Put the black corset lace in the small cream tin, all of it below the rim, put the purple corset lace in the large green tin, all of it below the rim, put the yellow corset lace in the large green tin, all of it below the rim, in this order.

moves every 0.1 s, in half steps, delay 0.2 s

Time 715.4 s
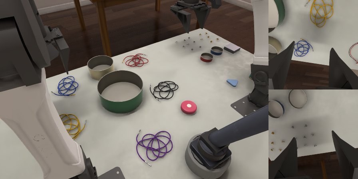C545 R560584423501600498413500451075 L446572338501600498413500451075

hold
R490500484
R475502461502500501496
R454502432
R436500410504500501497
R426500394
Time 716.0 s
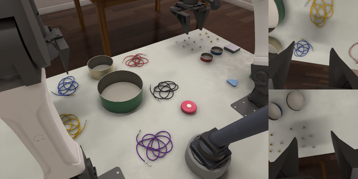C545 R557585418501600498413499451071 L446572338501600498413500451075

R430502387504500501500
R428502382504500501500
R424500384504500501495
R421496385506500502500
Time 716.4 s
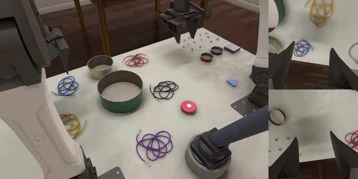C545 R544585399500600500413500451068 L446572338501600498413500451075

R424494384505500504497
R428498382
R432510383504502501500
R439536397504512501500
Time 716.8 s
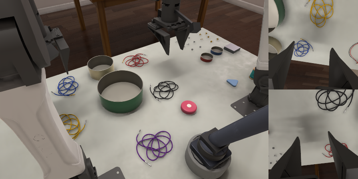C545 R530585380498600503413499451060 L446572338501600498413500451075

R450568419502530501500
R468586444500538500500
R482584468498536499500
R491562482500526500500
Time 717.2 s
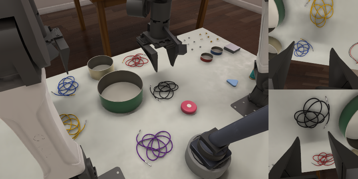C545 R521593365497600504407499463060 L446572338501600498413500451075

hold
R500516497
hold
hold
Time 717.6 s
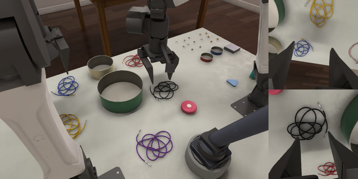C545 R519600363497600504404498474060 L446572338501600498413500451075

R499518494
R493536489499498502500
R490548490
R491548492
R494544495
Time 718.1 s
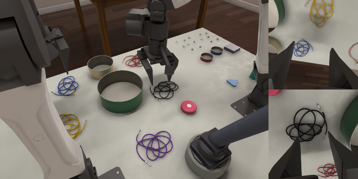C545 R519604362497600504404498473060 L446572338501600498413500451075

R498544496
R500538497
R500526497
R500520497498500499460
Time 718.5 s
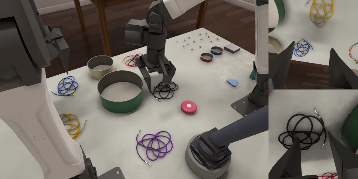C545 R518611362496600504404497473060 L446572338501600498413500451075

R500520497498500499460
R500520497498500499460
R497520497500500500490
R495520496499500502490
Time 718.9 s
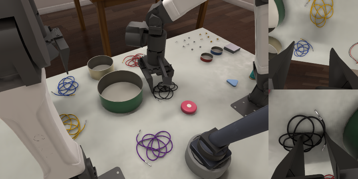C545 R518611362496600504404497473026 L446572338501600498413500451075

R496520499499500502490
R497520497498500499490
R497520497498498499494
R496520499500500500494
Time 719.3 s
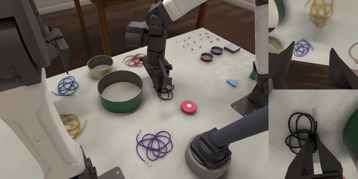C545 R518611362496600504404497473013 L446572338501600498413500451075

hold
R496520499
hold
hold
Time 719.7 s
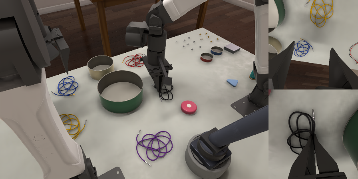C545 R518611362496600504404497473005 L446572338501600498413500451075

R496520499500500500490
hold
hold
hold
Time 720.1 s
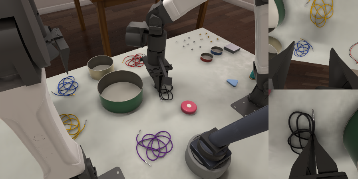C545 R518611362496600504404497473003 L446572338501600498413500451075

hold
hold
R493496502
R492470504
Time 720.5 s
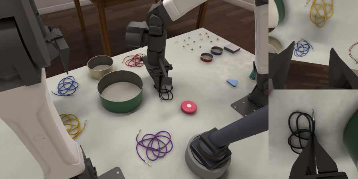C545 R518611362496600504404497473003 L446572338501600498413500451075

R493430502
R494396498
R495370496
R496360499
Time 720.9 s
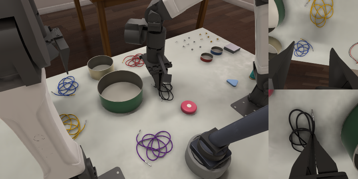C545 R518605362498600503404499473003 L446572338501600498413500451075

R493356502
R487358507500498503500
R473372514501496514500
R458396523505494525500
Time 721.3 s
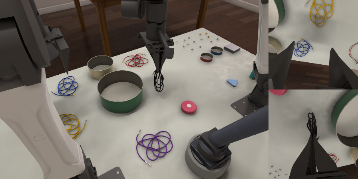C545 R516582363496600504404497473003 L446572338501600498413500451075

R438432535506494528500
R422462545507492523500
R406484553508490522500
R396494555510490526500
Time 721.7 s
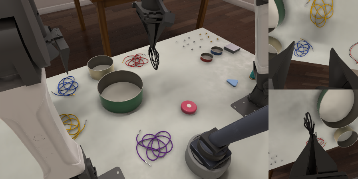C545 R508565367481598507406484469003 L446572338501600498413500451075

R389494557512490533500
R387494557514490540500
R385494556517490542500
R386494555519490544500
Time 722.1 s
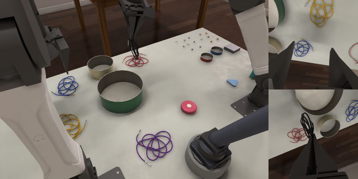C545 R491564376466593511411472463002 L446572338501600498413500451075

R393492550519490541500
R404490546517492537500
R423492535515494530500
R439494525511496524500
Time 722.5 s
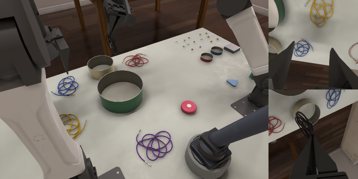C545 R473563385445581518422457454002 L446572338501600498413500451075

R458496517
R476500511504498508500
R486502504502498504500
R492500504
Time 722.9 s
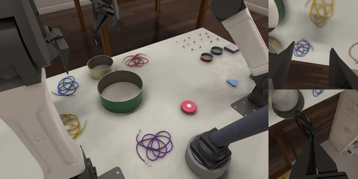C545 R464562389435573522428451450002 L446572338501600498413500451075

hold
hold
hold
hold
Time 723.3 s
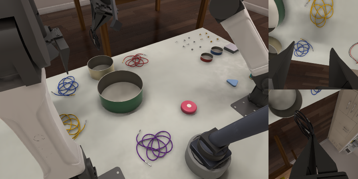C545 R463562389434572522429451450002 L446572338501600498413500451075

hold
hold
hold
hold
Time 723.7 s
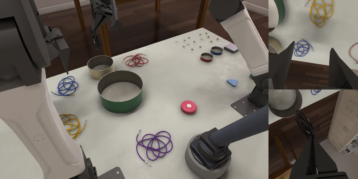C545 R463562389434572522429451450002 L446572338501600498413500451075

hold
hold
hold
hold
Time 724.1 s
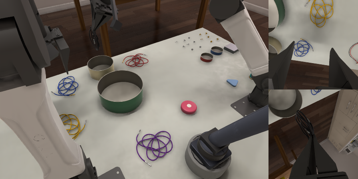C545 R463562389434572522429451450002 L446572338501600498413500451075

hold
hold
hold
hold
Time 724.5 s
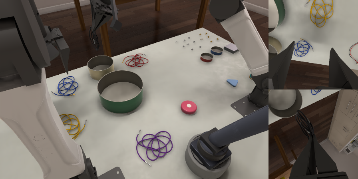C545 R463562389434572522429451450002 L446572338501600498413500451075

hold
hold
hold
hold
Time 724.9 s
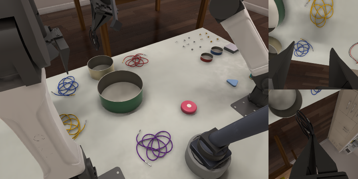C545 R463562389434572522429451450002 L446572338501600498413500451075

hold
hold
hold
hold
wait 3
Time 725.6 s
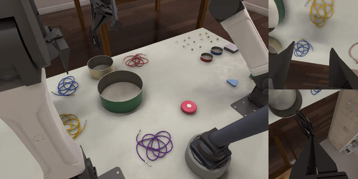C545 R463562389434572522429451450002 L446572338501600498413500451075

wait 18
R496516502498500499500
R496530502498500493500
R500558503496500486500
R505582507495500481500
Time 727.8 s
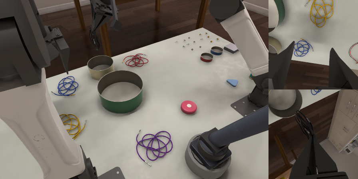C545 R463563389435572522429451450002 L446572338501600498413500451075

R507604503493500477500
R510618503491500472500
R509626505493500471500
R505628507493500474500
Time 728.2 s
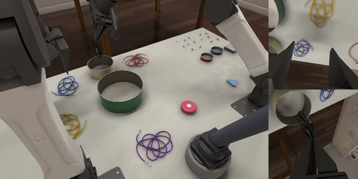C545 R463576390443580519424457451002 L446572338501600498413500451075

R501610508495500481500
R500586510497500487500
R498554509
R498534506501500496500
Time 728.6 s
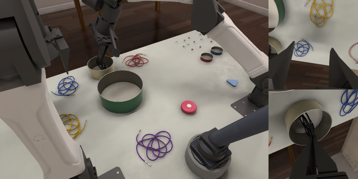C545 R464597391455588516418466453002 L446572338501600498413500451075

R500524503
hold
hold
hold
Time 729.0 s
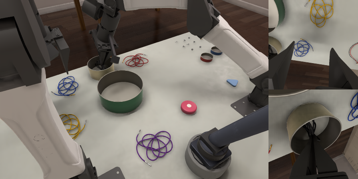C545 R463601391456588516418467453002 L446572338501600498413500451075

hold
hold
R503514503500500497526
hold
hold
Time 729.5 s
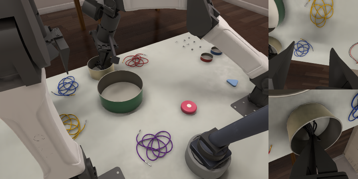C545 R463601391456588516418467453002 L446572338501600498413500451075

hold
hold
hold
hold
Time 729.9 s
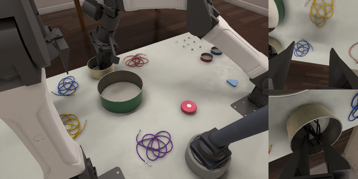C545 R463601391455588516418467453028 L446572338501600498413500451075

hold
hold
hold
hold
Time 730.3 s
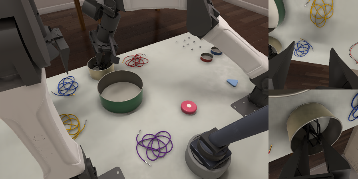C545 R463601391456588516418467453028 L446572338501600498413500451075

hold
hold
hold
R502484501500500503500 L523506490500506500500
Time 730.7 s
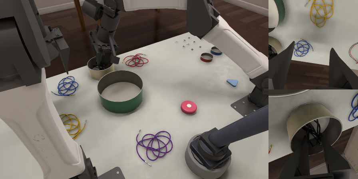C545 R463601391456588516418467453028 L446572338501600498413500451075

R500452500501502508500 L550512479500514500496
R506410499503502518500 L580518465499522502500
R519380502504504524500 L599520457499528502497
R554384500501504514500 L613522453499532502500
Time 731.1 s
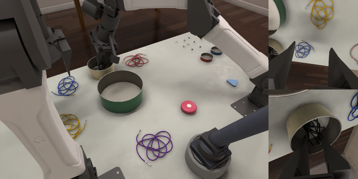C545 R463597391454587516419466453028 L451573336501600497411500455071

R590412500498502499500 L618526449497532500497
R619452499497502485500 L618528446496532502500
R638482498495502478500 L615530444496532502500
R648496499492500475500 L616530442497532503500
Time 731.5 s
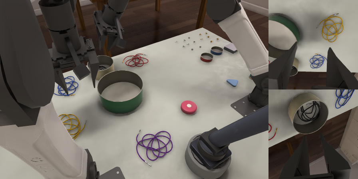C545 R473580391449584518420462454028 L470577328501600497404500473065

R648494501492500475500 L616532442499532502495
R646492505493500477500 L614538445499534502500
R644492503495500478500 L604548451499538502500
R644494503493500477500 L587568460497542500500
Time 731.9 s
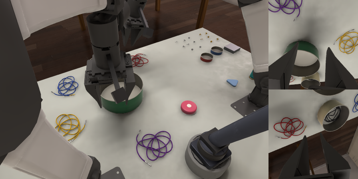C545 R497579392462591515415472456028 L489583319499600495400499493060

R642494502493500477500 L565586470497544500500
R641494501493500477500 L542588480497538500500
R642492499493500477500 L524574489499530502500
R641490498493500477500 L511546493499518502500
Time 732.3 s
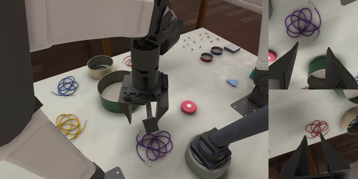C545 R521578393475596512411482457028 L503594313498600495402499517060

R641486498493500477500
R635486499493500477500
R625488501494500479500
R601492502495500483500
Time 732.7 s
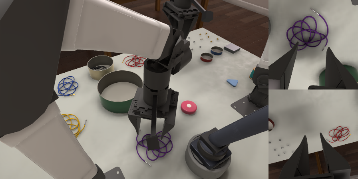C545 R545576393489599508410493458028 L506601312497600495404499527060

R574496504496500489500
R544498502498500493500
hold
hold
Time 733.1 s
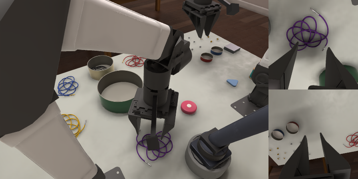C545 R561575393498600505409500458028 L506601312497600495404499527060

hold
L484520500498502499506
L472536503497502497507
L469544500
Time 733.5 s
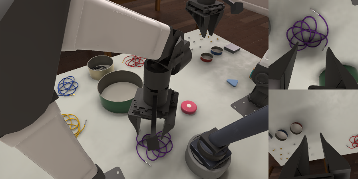C545 R562575394498600505409501458028 L505602312498600495404499527060

L477542502
L489540501
L494540501498500499500
L497532497
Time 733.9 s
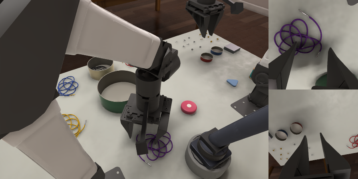C545 R562575394498600505409501458028 L501609313498600494404500528067

hold
L497520497499500502460
L497520497499500502460
L497520497499500502460
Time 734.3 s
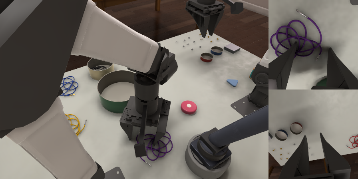C545 R562575394498600505409501458028 L501610313499600494404501528061

L494520498499500502461
hold
hold
hold
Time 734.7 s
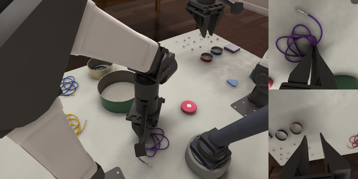C545 R562575394498600505409501458028 L501610313500600494404501528003

hold
hold
L500498500
L501470506
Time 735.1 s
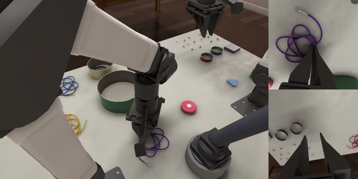C545 R562575394498600505409501458028 L501610313500600494404501528003

L502430507
L507396508
L504372508
L499362507
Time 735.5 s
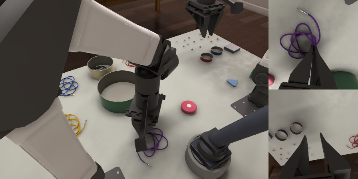C545 R562575394498600505409501458028 L501602313498600492404500528003

L495360506503500497500
L491362511508500493500
L481374526520500485500
L475390544532500477500
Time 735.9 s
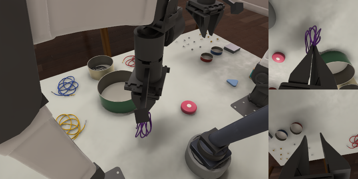C545 R562575394498600505409501458028 L501579315500600494404502528003

L466422565531500481500
L460454581522500492500
L451478592510502503500
L447492601
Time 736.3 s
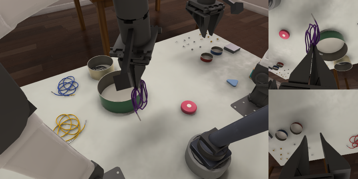C545 R562575394498600505409501458028 L496565325510599511404507528003

L446496608503500505500
L446498608503500505500
L454498602505500504500
L458502590506502502500
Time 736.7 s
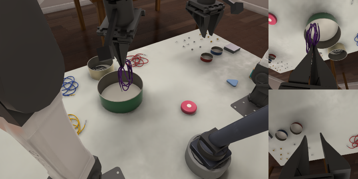C545 R562575394498600505409501458028 L488563343507599513404503528003

L466502570506502502500
L473500553506500502500
L484498536
hold
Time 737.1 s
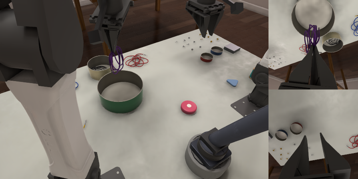C545 R562575394498600505409501458028 L482563355506599516404501528003

L496500512
hold
hold
hold
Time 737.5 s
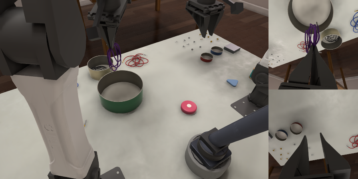C545 R562575394498600505409501458028 L481563357506598517404501528003

hold
hold
hold
hold
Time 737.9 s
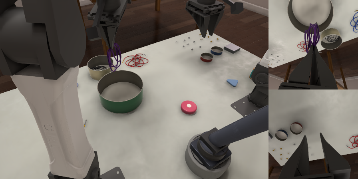C545 R562575394498600505409501458028 L481563357506598517404501528003

hold
hold
hold
hold
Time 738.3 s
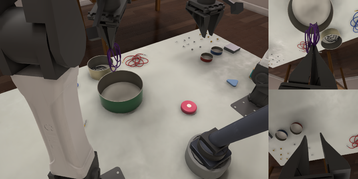C545 R562575394498600505409501458028 L481563357506598517404501528003

hold
hold
hold
hold
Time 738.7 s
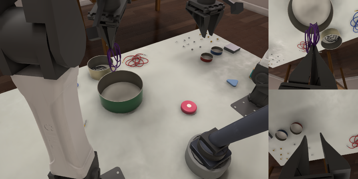C545 R562575394498600505409501458028 L481563357506598517404501528003

hold
hold
hold
hold
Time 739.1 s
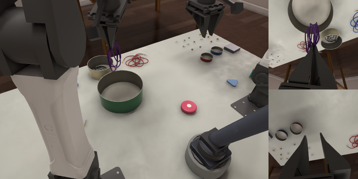C545 R562575394498600505409501458028 L481563357506598517404501528003

hold
hold
hold
hold
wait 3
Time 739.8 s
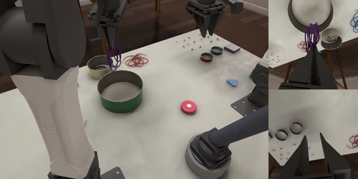C545 R562575394498600505409501458028 L481563357506598517404501528003

hold
hold
hold
hold
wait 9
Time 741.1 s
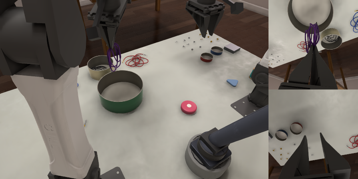C545 R562575394499600505409501458028 L481563357506598517404501528003

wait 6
L496512505496502502500
L496526505490502502500
L499554504481500505500
L502578501471500505500
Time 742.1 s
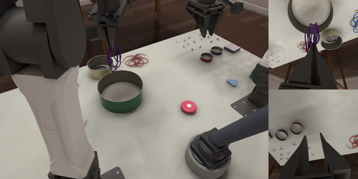C545 R562575394499600505409501458028 L481565358505599515404501528003

L501602498468500505500
L503616500471500505500
L505622497479500504500
L508624496
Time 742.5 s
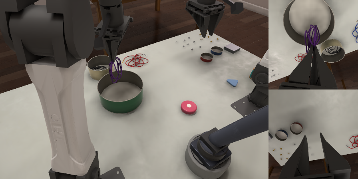C545 R562575394499600505409501458028 L482579358503600498404503528003

L511612493
L511592493
L509564495
L505542497
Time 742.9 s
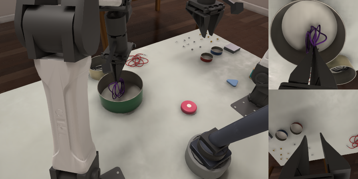C545 R562575394499600505409501458028 L483598357502600494404504528003

L503524497
hold
hold
hold
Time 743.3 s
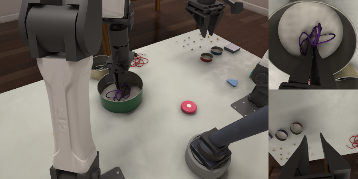C545 R562575394499600505409501458028 L484603357502600494404504528003

hold
hold
hold
hold
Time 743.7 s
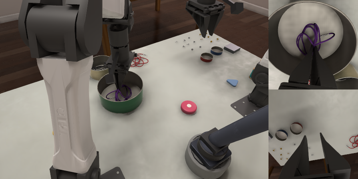C545 R562575394499600505409501458028 L484603357502600494404504528003

hold
hold
hold
hold
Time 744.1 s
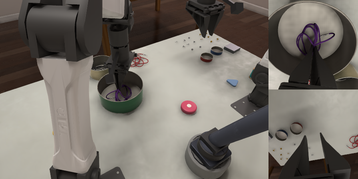C545 R562575394499600505409501458028 L484603357502600494404504528003

hold
hold
L501506498499500502540
L501506498499500502540
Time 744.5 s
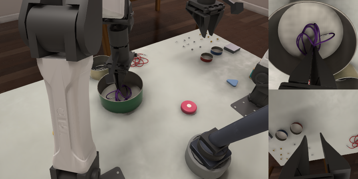C545 R562575394499600505409501458028 L484603357502600494404504528003

L501506498497500500536
hold
L501504498
L503502500500500500500
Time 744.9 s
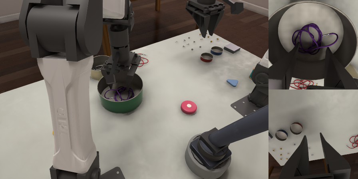C545 R562575394499600505409501458028 L484603357502600493404504528056

L503502500
hold
hold
hold
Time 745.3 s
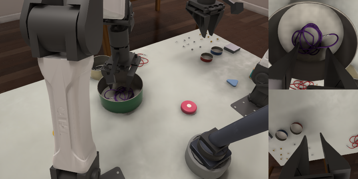C545 R562575394499600505409501458028 L484603357502600493404504528056

hold
hold
hold
hold
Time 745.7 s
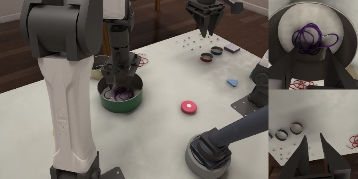C545 R562575394499600505409501458028 L484603357502600493404504528056

hold
hold
hold
hold
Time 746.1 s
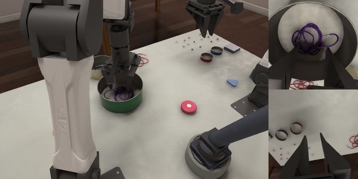C545 R562575394499600505409501458028 L484603357502600493404504528056

hold
hold
hold
hold
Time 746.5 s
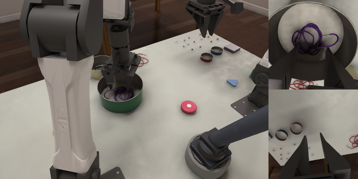C545 R562575394499600505409501458028 L484603357502600493404504528056

hold
hold
hold
hold
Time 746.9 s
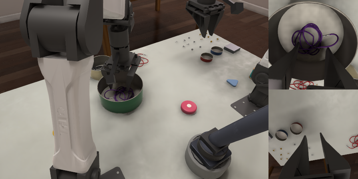C545 R562575394499600505409501458028 L484603357502600493404504528056

hold
hold
hold
L502474501500508500500
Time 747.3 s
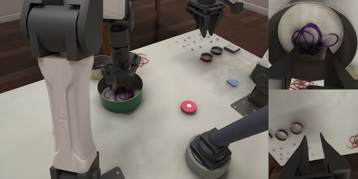C545 R562575394499600505409501458028 L484603357502600493404504528056

L500446500501516498500
L498410499501526498500
L490390490503530497500
L471398466
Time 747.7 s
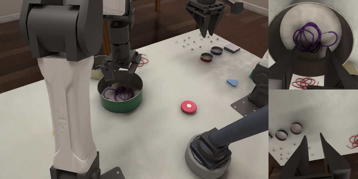C545 R562575394499600505409501458028 L484597357502600493406504535056

L448426440501508498503
L431454423501494498500
L418478413501486498500
L413496401500484497500
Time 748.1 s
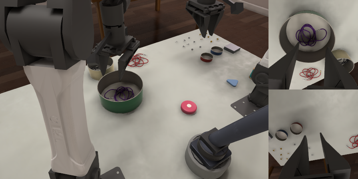C545 R562575394499600505409501458028 L476583349502600494409504542059

L415510395500484497500
L418524398500486497500
L425540406
L441562424500510497500
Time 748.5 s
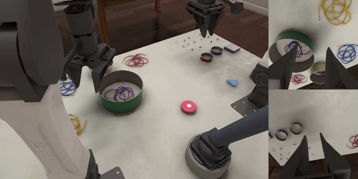C545 R562575394499600505409501458028 L461584333503600494406505533059

L458582443501528496500
L473582463503534497500
L482568478503530497500
L490542490
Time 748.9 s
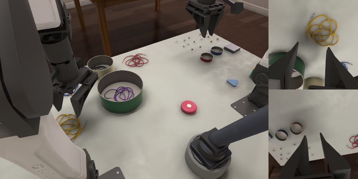C545 R562575394499600505409501458028 L453596323504600494410506542059

hold
hold
L500502497
L500502497500502500500
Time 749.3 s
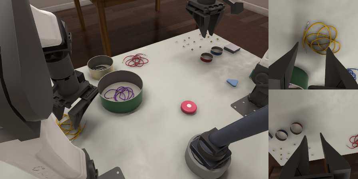C545 R562575394499600505409501458028 L452601322504600495413507549059

hold
hold
L504516501500498500500
L512534502499498502500
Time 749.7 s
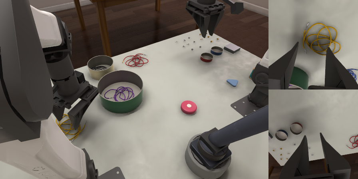C545 R562575394499600505409501458028 L452601321504600494413507550059

L514546501
L513548503
L509544502
L502542501
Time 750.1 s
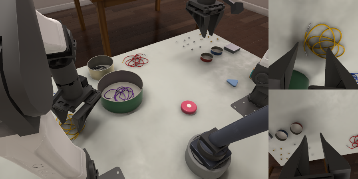C545 R562575394499600505409501458028 L454607322504600494413507549059

L501534498
L501522498
L500518497498500499460
L501518498498500499460
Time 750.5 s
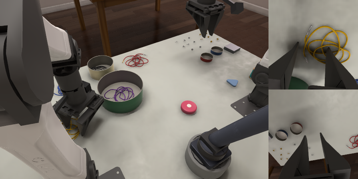C545 R562575394499600505409501458028 L454611322503600494413506549059

L503518497498500499460
L504518495497500497490
L508518496498500496492
L507518495498500496492
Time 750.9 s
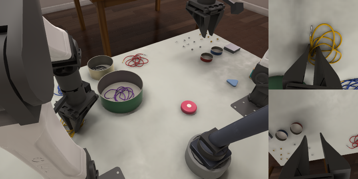C545 R562575394499600505409501458028 L453611322502600494413504549017

L505518497498500496492
hold
hold
hold
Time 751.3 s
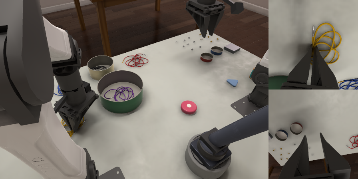C545 R562575394499600505409501458028 L453611322502600494413505549006

hold
hold
hold
hold
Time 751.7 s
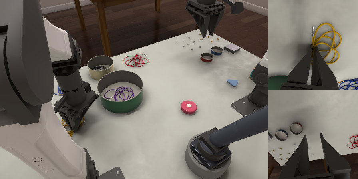C545 R562575394499600505409501458028 L453611322502600494413505549006

hold
hold
hold
hold
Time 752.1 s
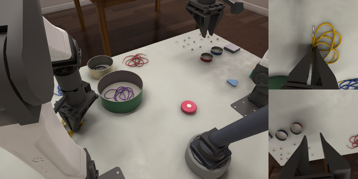C545 R562575394499600505409501458028 L453611322502600494413505549006

hold
hold
hold
hold
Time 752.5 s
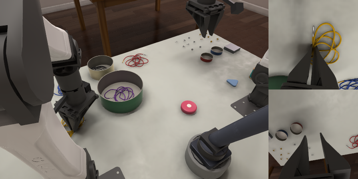C545 R562575394499600505409501458028 L453611322502600494413505549006

hold
hold
hold
hold
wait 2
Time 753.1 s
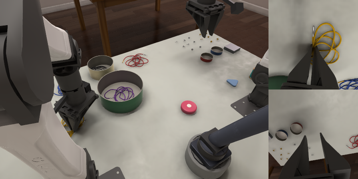C545 R562575394499600505409501458028 L453611322502600494413505549006

hold
hold
hold
hold
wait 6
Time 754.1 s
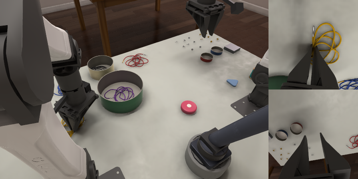C545 R562575394499600505409501458028 L453611322502600494413505549006

hold
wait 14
L509494502
L511468506
L511432506
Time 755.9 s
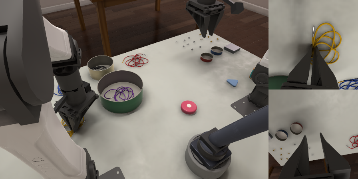C545 R562575394499600505409501458028 L453611322502600494413505549006

L508398509
L505374509
L506368505
L509366505504500501500
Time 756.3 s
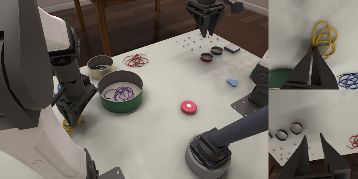C545 R562575394499600505409501458028 L454599323503600492413507549006

L515366510510500503500
L526374521523500506500
L539392531535500508500
L555424547529500505500
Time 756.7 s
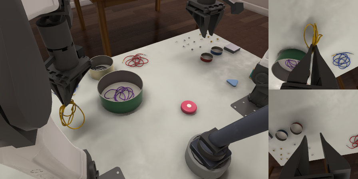C545 R562575394499600505409501458028 L456577325502600497413503549006

L566456561517500501500
L577480573505500497500
L582492579499500494500
L584498584499500494500
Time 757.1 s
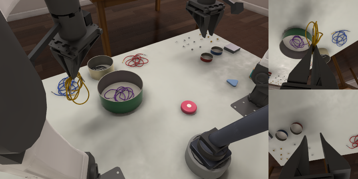C545 R562575394499600505409501458028 L465565333500599513413494549006

L583498582501500496500
R504498498 L576498574504500495500
L570498567505500497500
L554498554505500497500
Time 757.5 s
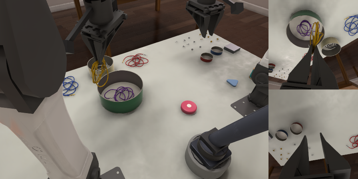C545 R562575394499600505409501458028 L479564347503599513413497549006

L540498540
L523498526
L513500513
L508500506501500498500
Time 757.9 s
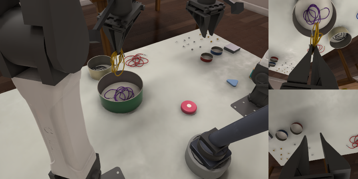C545 R562575394499600505409501458028 L487564355505599515413497549006

hold
hold
hold
hold
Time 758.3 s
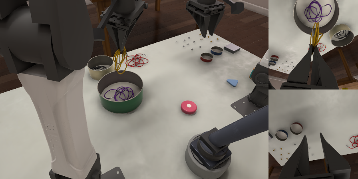C545 R562575394499600505409501458028 L488564356505599515413497549006

hold
hold
hold
hold
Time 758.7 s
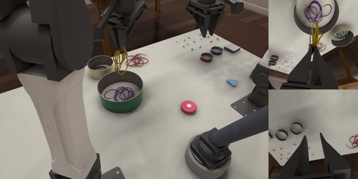C545 R562575394499600505409501458028 L488564356505599515413497549006

hold
hold
hold
hold
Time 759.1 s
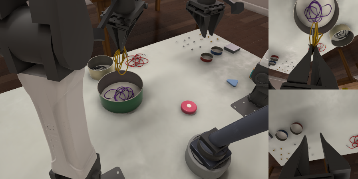C545 R562575394499600505409501458028 L488564356505599515413497549006

L502510504497500500500
L502526504490500502500
L502552501479500504500
L498580499469498506500
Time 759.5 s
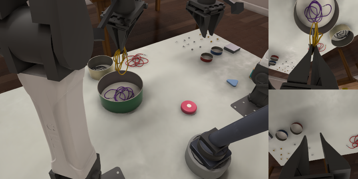C545 R562575394499600505409501458028 L488565356505599514413497549006

L500604500467500506500
L500618500471500505495
L497624500480500502500
L493622499
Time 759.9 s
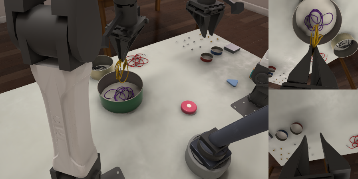C545 R562575394499600505409501458028 L488578357501600499413502549005

L491608498
L491590498
L494562498
L495538496
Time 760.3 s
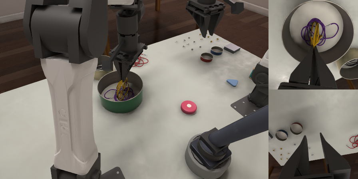C545 R562575394499600505409501458028 L487597357500600493413504549002

L498520496
hold
hold
hold
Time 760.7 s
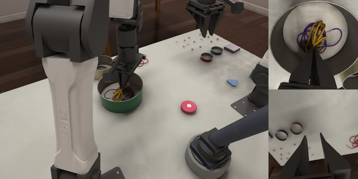C545 R562575394499600505409501458028 L486603357500600493413504549002

hold
hold
hold
hold
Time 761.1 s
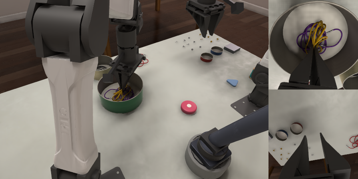C545 R562575394499600505409501458028 L486603357500600493413504549002

L498506499498500499540
L498506499498500499540
L500506497497500500540
hold
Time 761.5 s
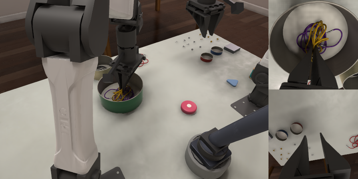C545 R562575394499600505409501458028 L486603357501600493413504549027

hold
hold
hold
hold
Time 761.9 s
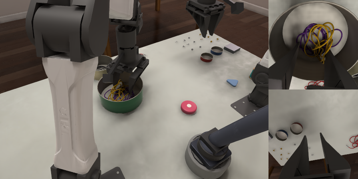C545 R562575394499600505409501458028 L486603357500600493413504549056

hold
hold
hold
L500498497
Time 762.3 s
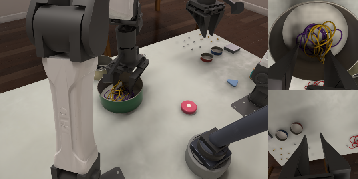C545 R562575394499600505409501458028 L486603357500600493413504549056

L500476497
L498446496
L495412496
L492392491
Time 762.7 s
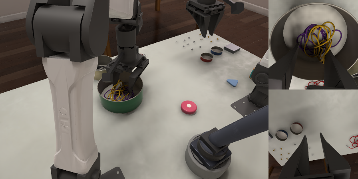C545 R562575394499600505409501458028 L486600356500600491413504549056

L473396473504500498500
L451414450
L430438428503500497500
L420458415
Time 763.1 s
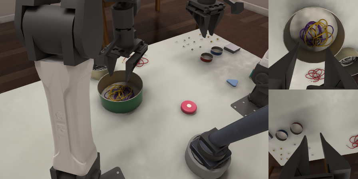C545 R562575394499600505409501458028 L482584352500600492413504549056

L416470404500500497500
L418476401
L422480403500500497500
L429486409
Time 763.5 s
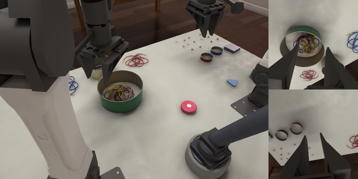C545 R562575394499600505409501458028 L468578338502600494413505549056

L441488424498500496500
L457490442
L472494465
hold
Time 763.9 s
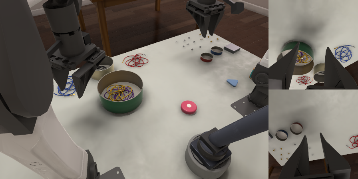C545 R562575394499600505409501458028 L457576325503600493413506548056

hold
hold
hold
hold
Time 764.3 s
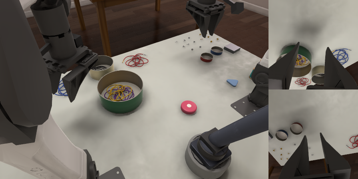C545 R562575394499600505409501458028 L455576324503600493413506548056

hold
hold
hold
hold
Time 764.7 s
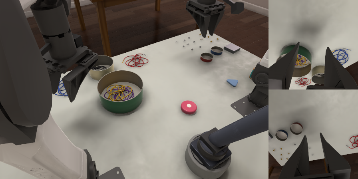C545 R562575394499600505409501458028 L455576324503600493413506548056

hold
hold
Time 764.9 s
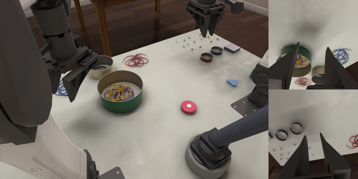C545 R562575394499600505409501458028 L455576324503600493413506548056

hold
hold
hold
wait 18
L502498494
done
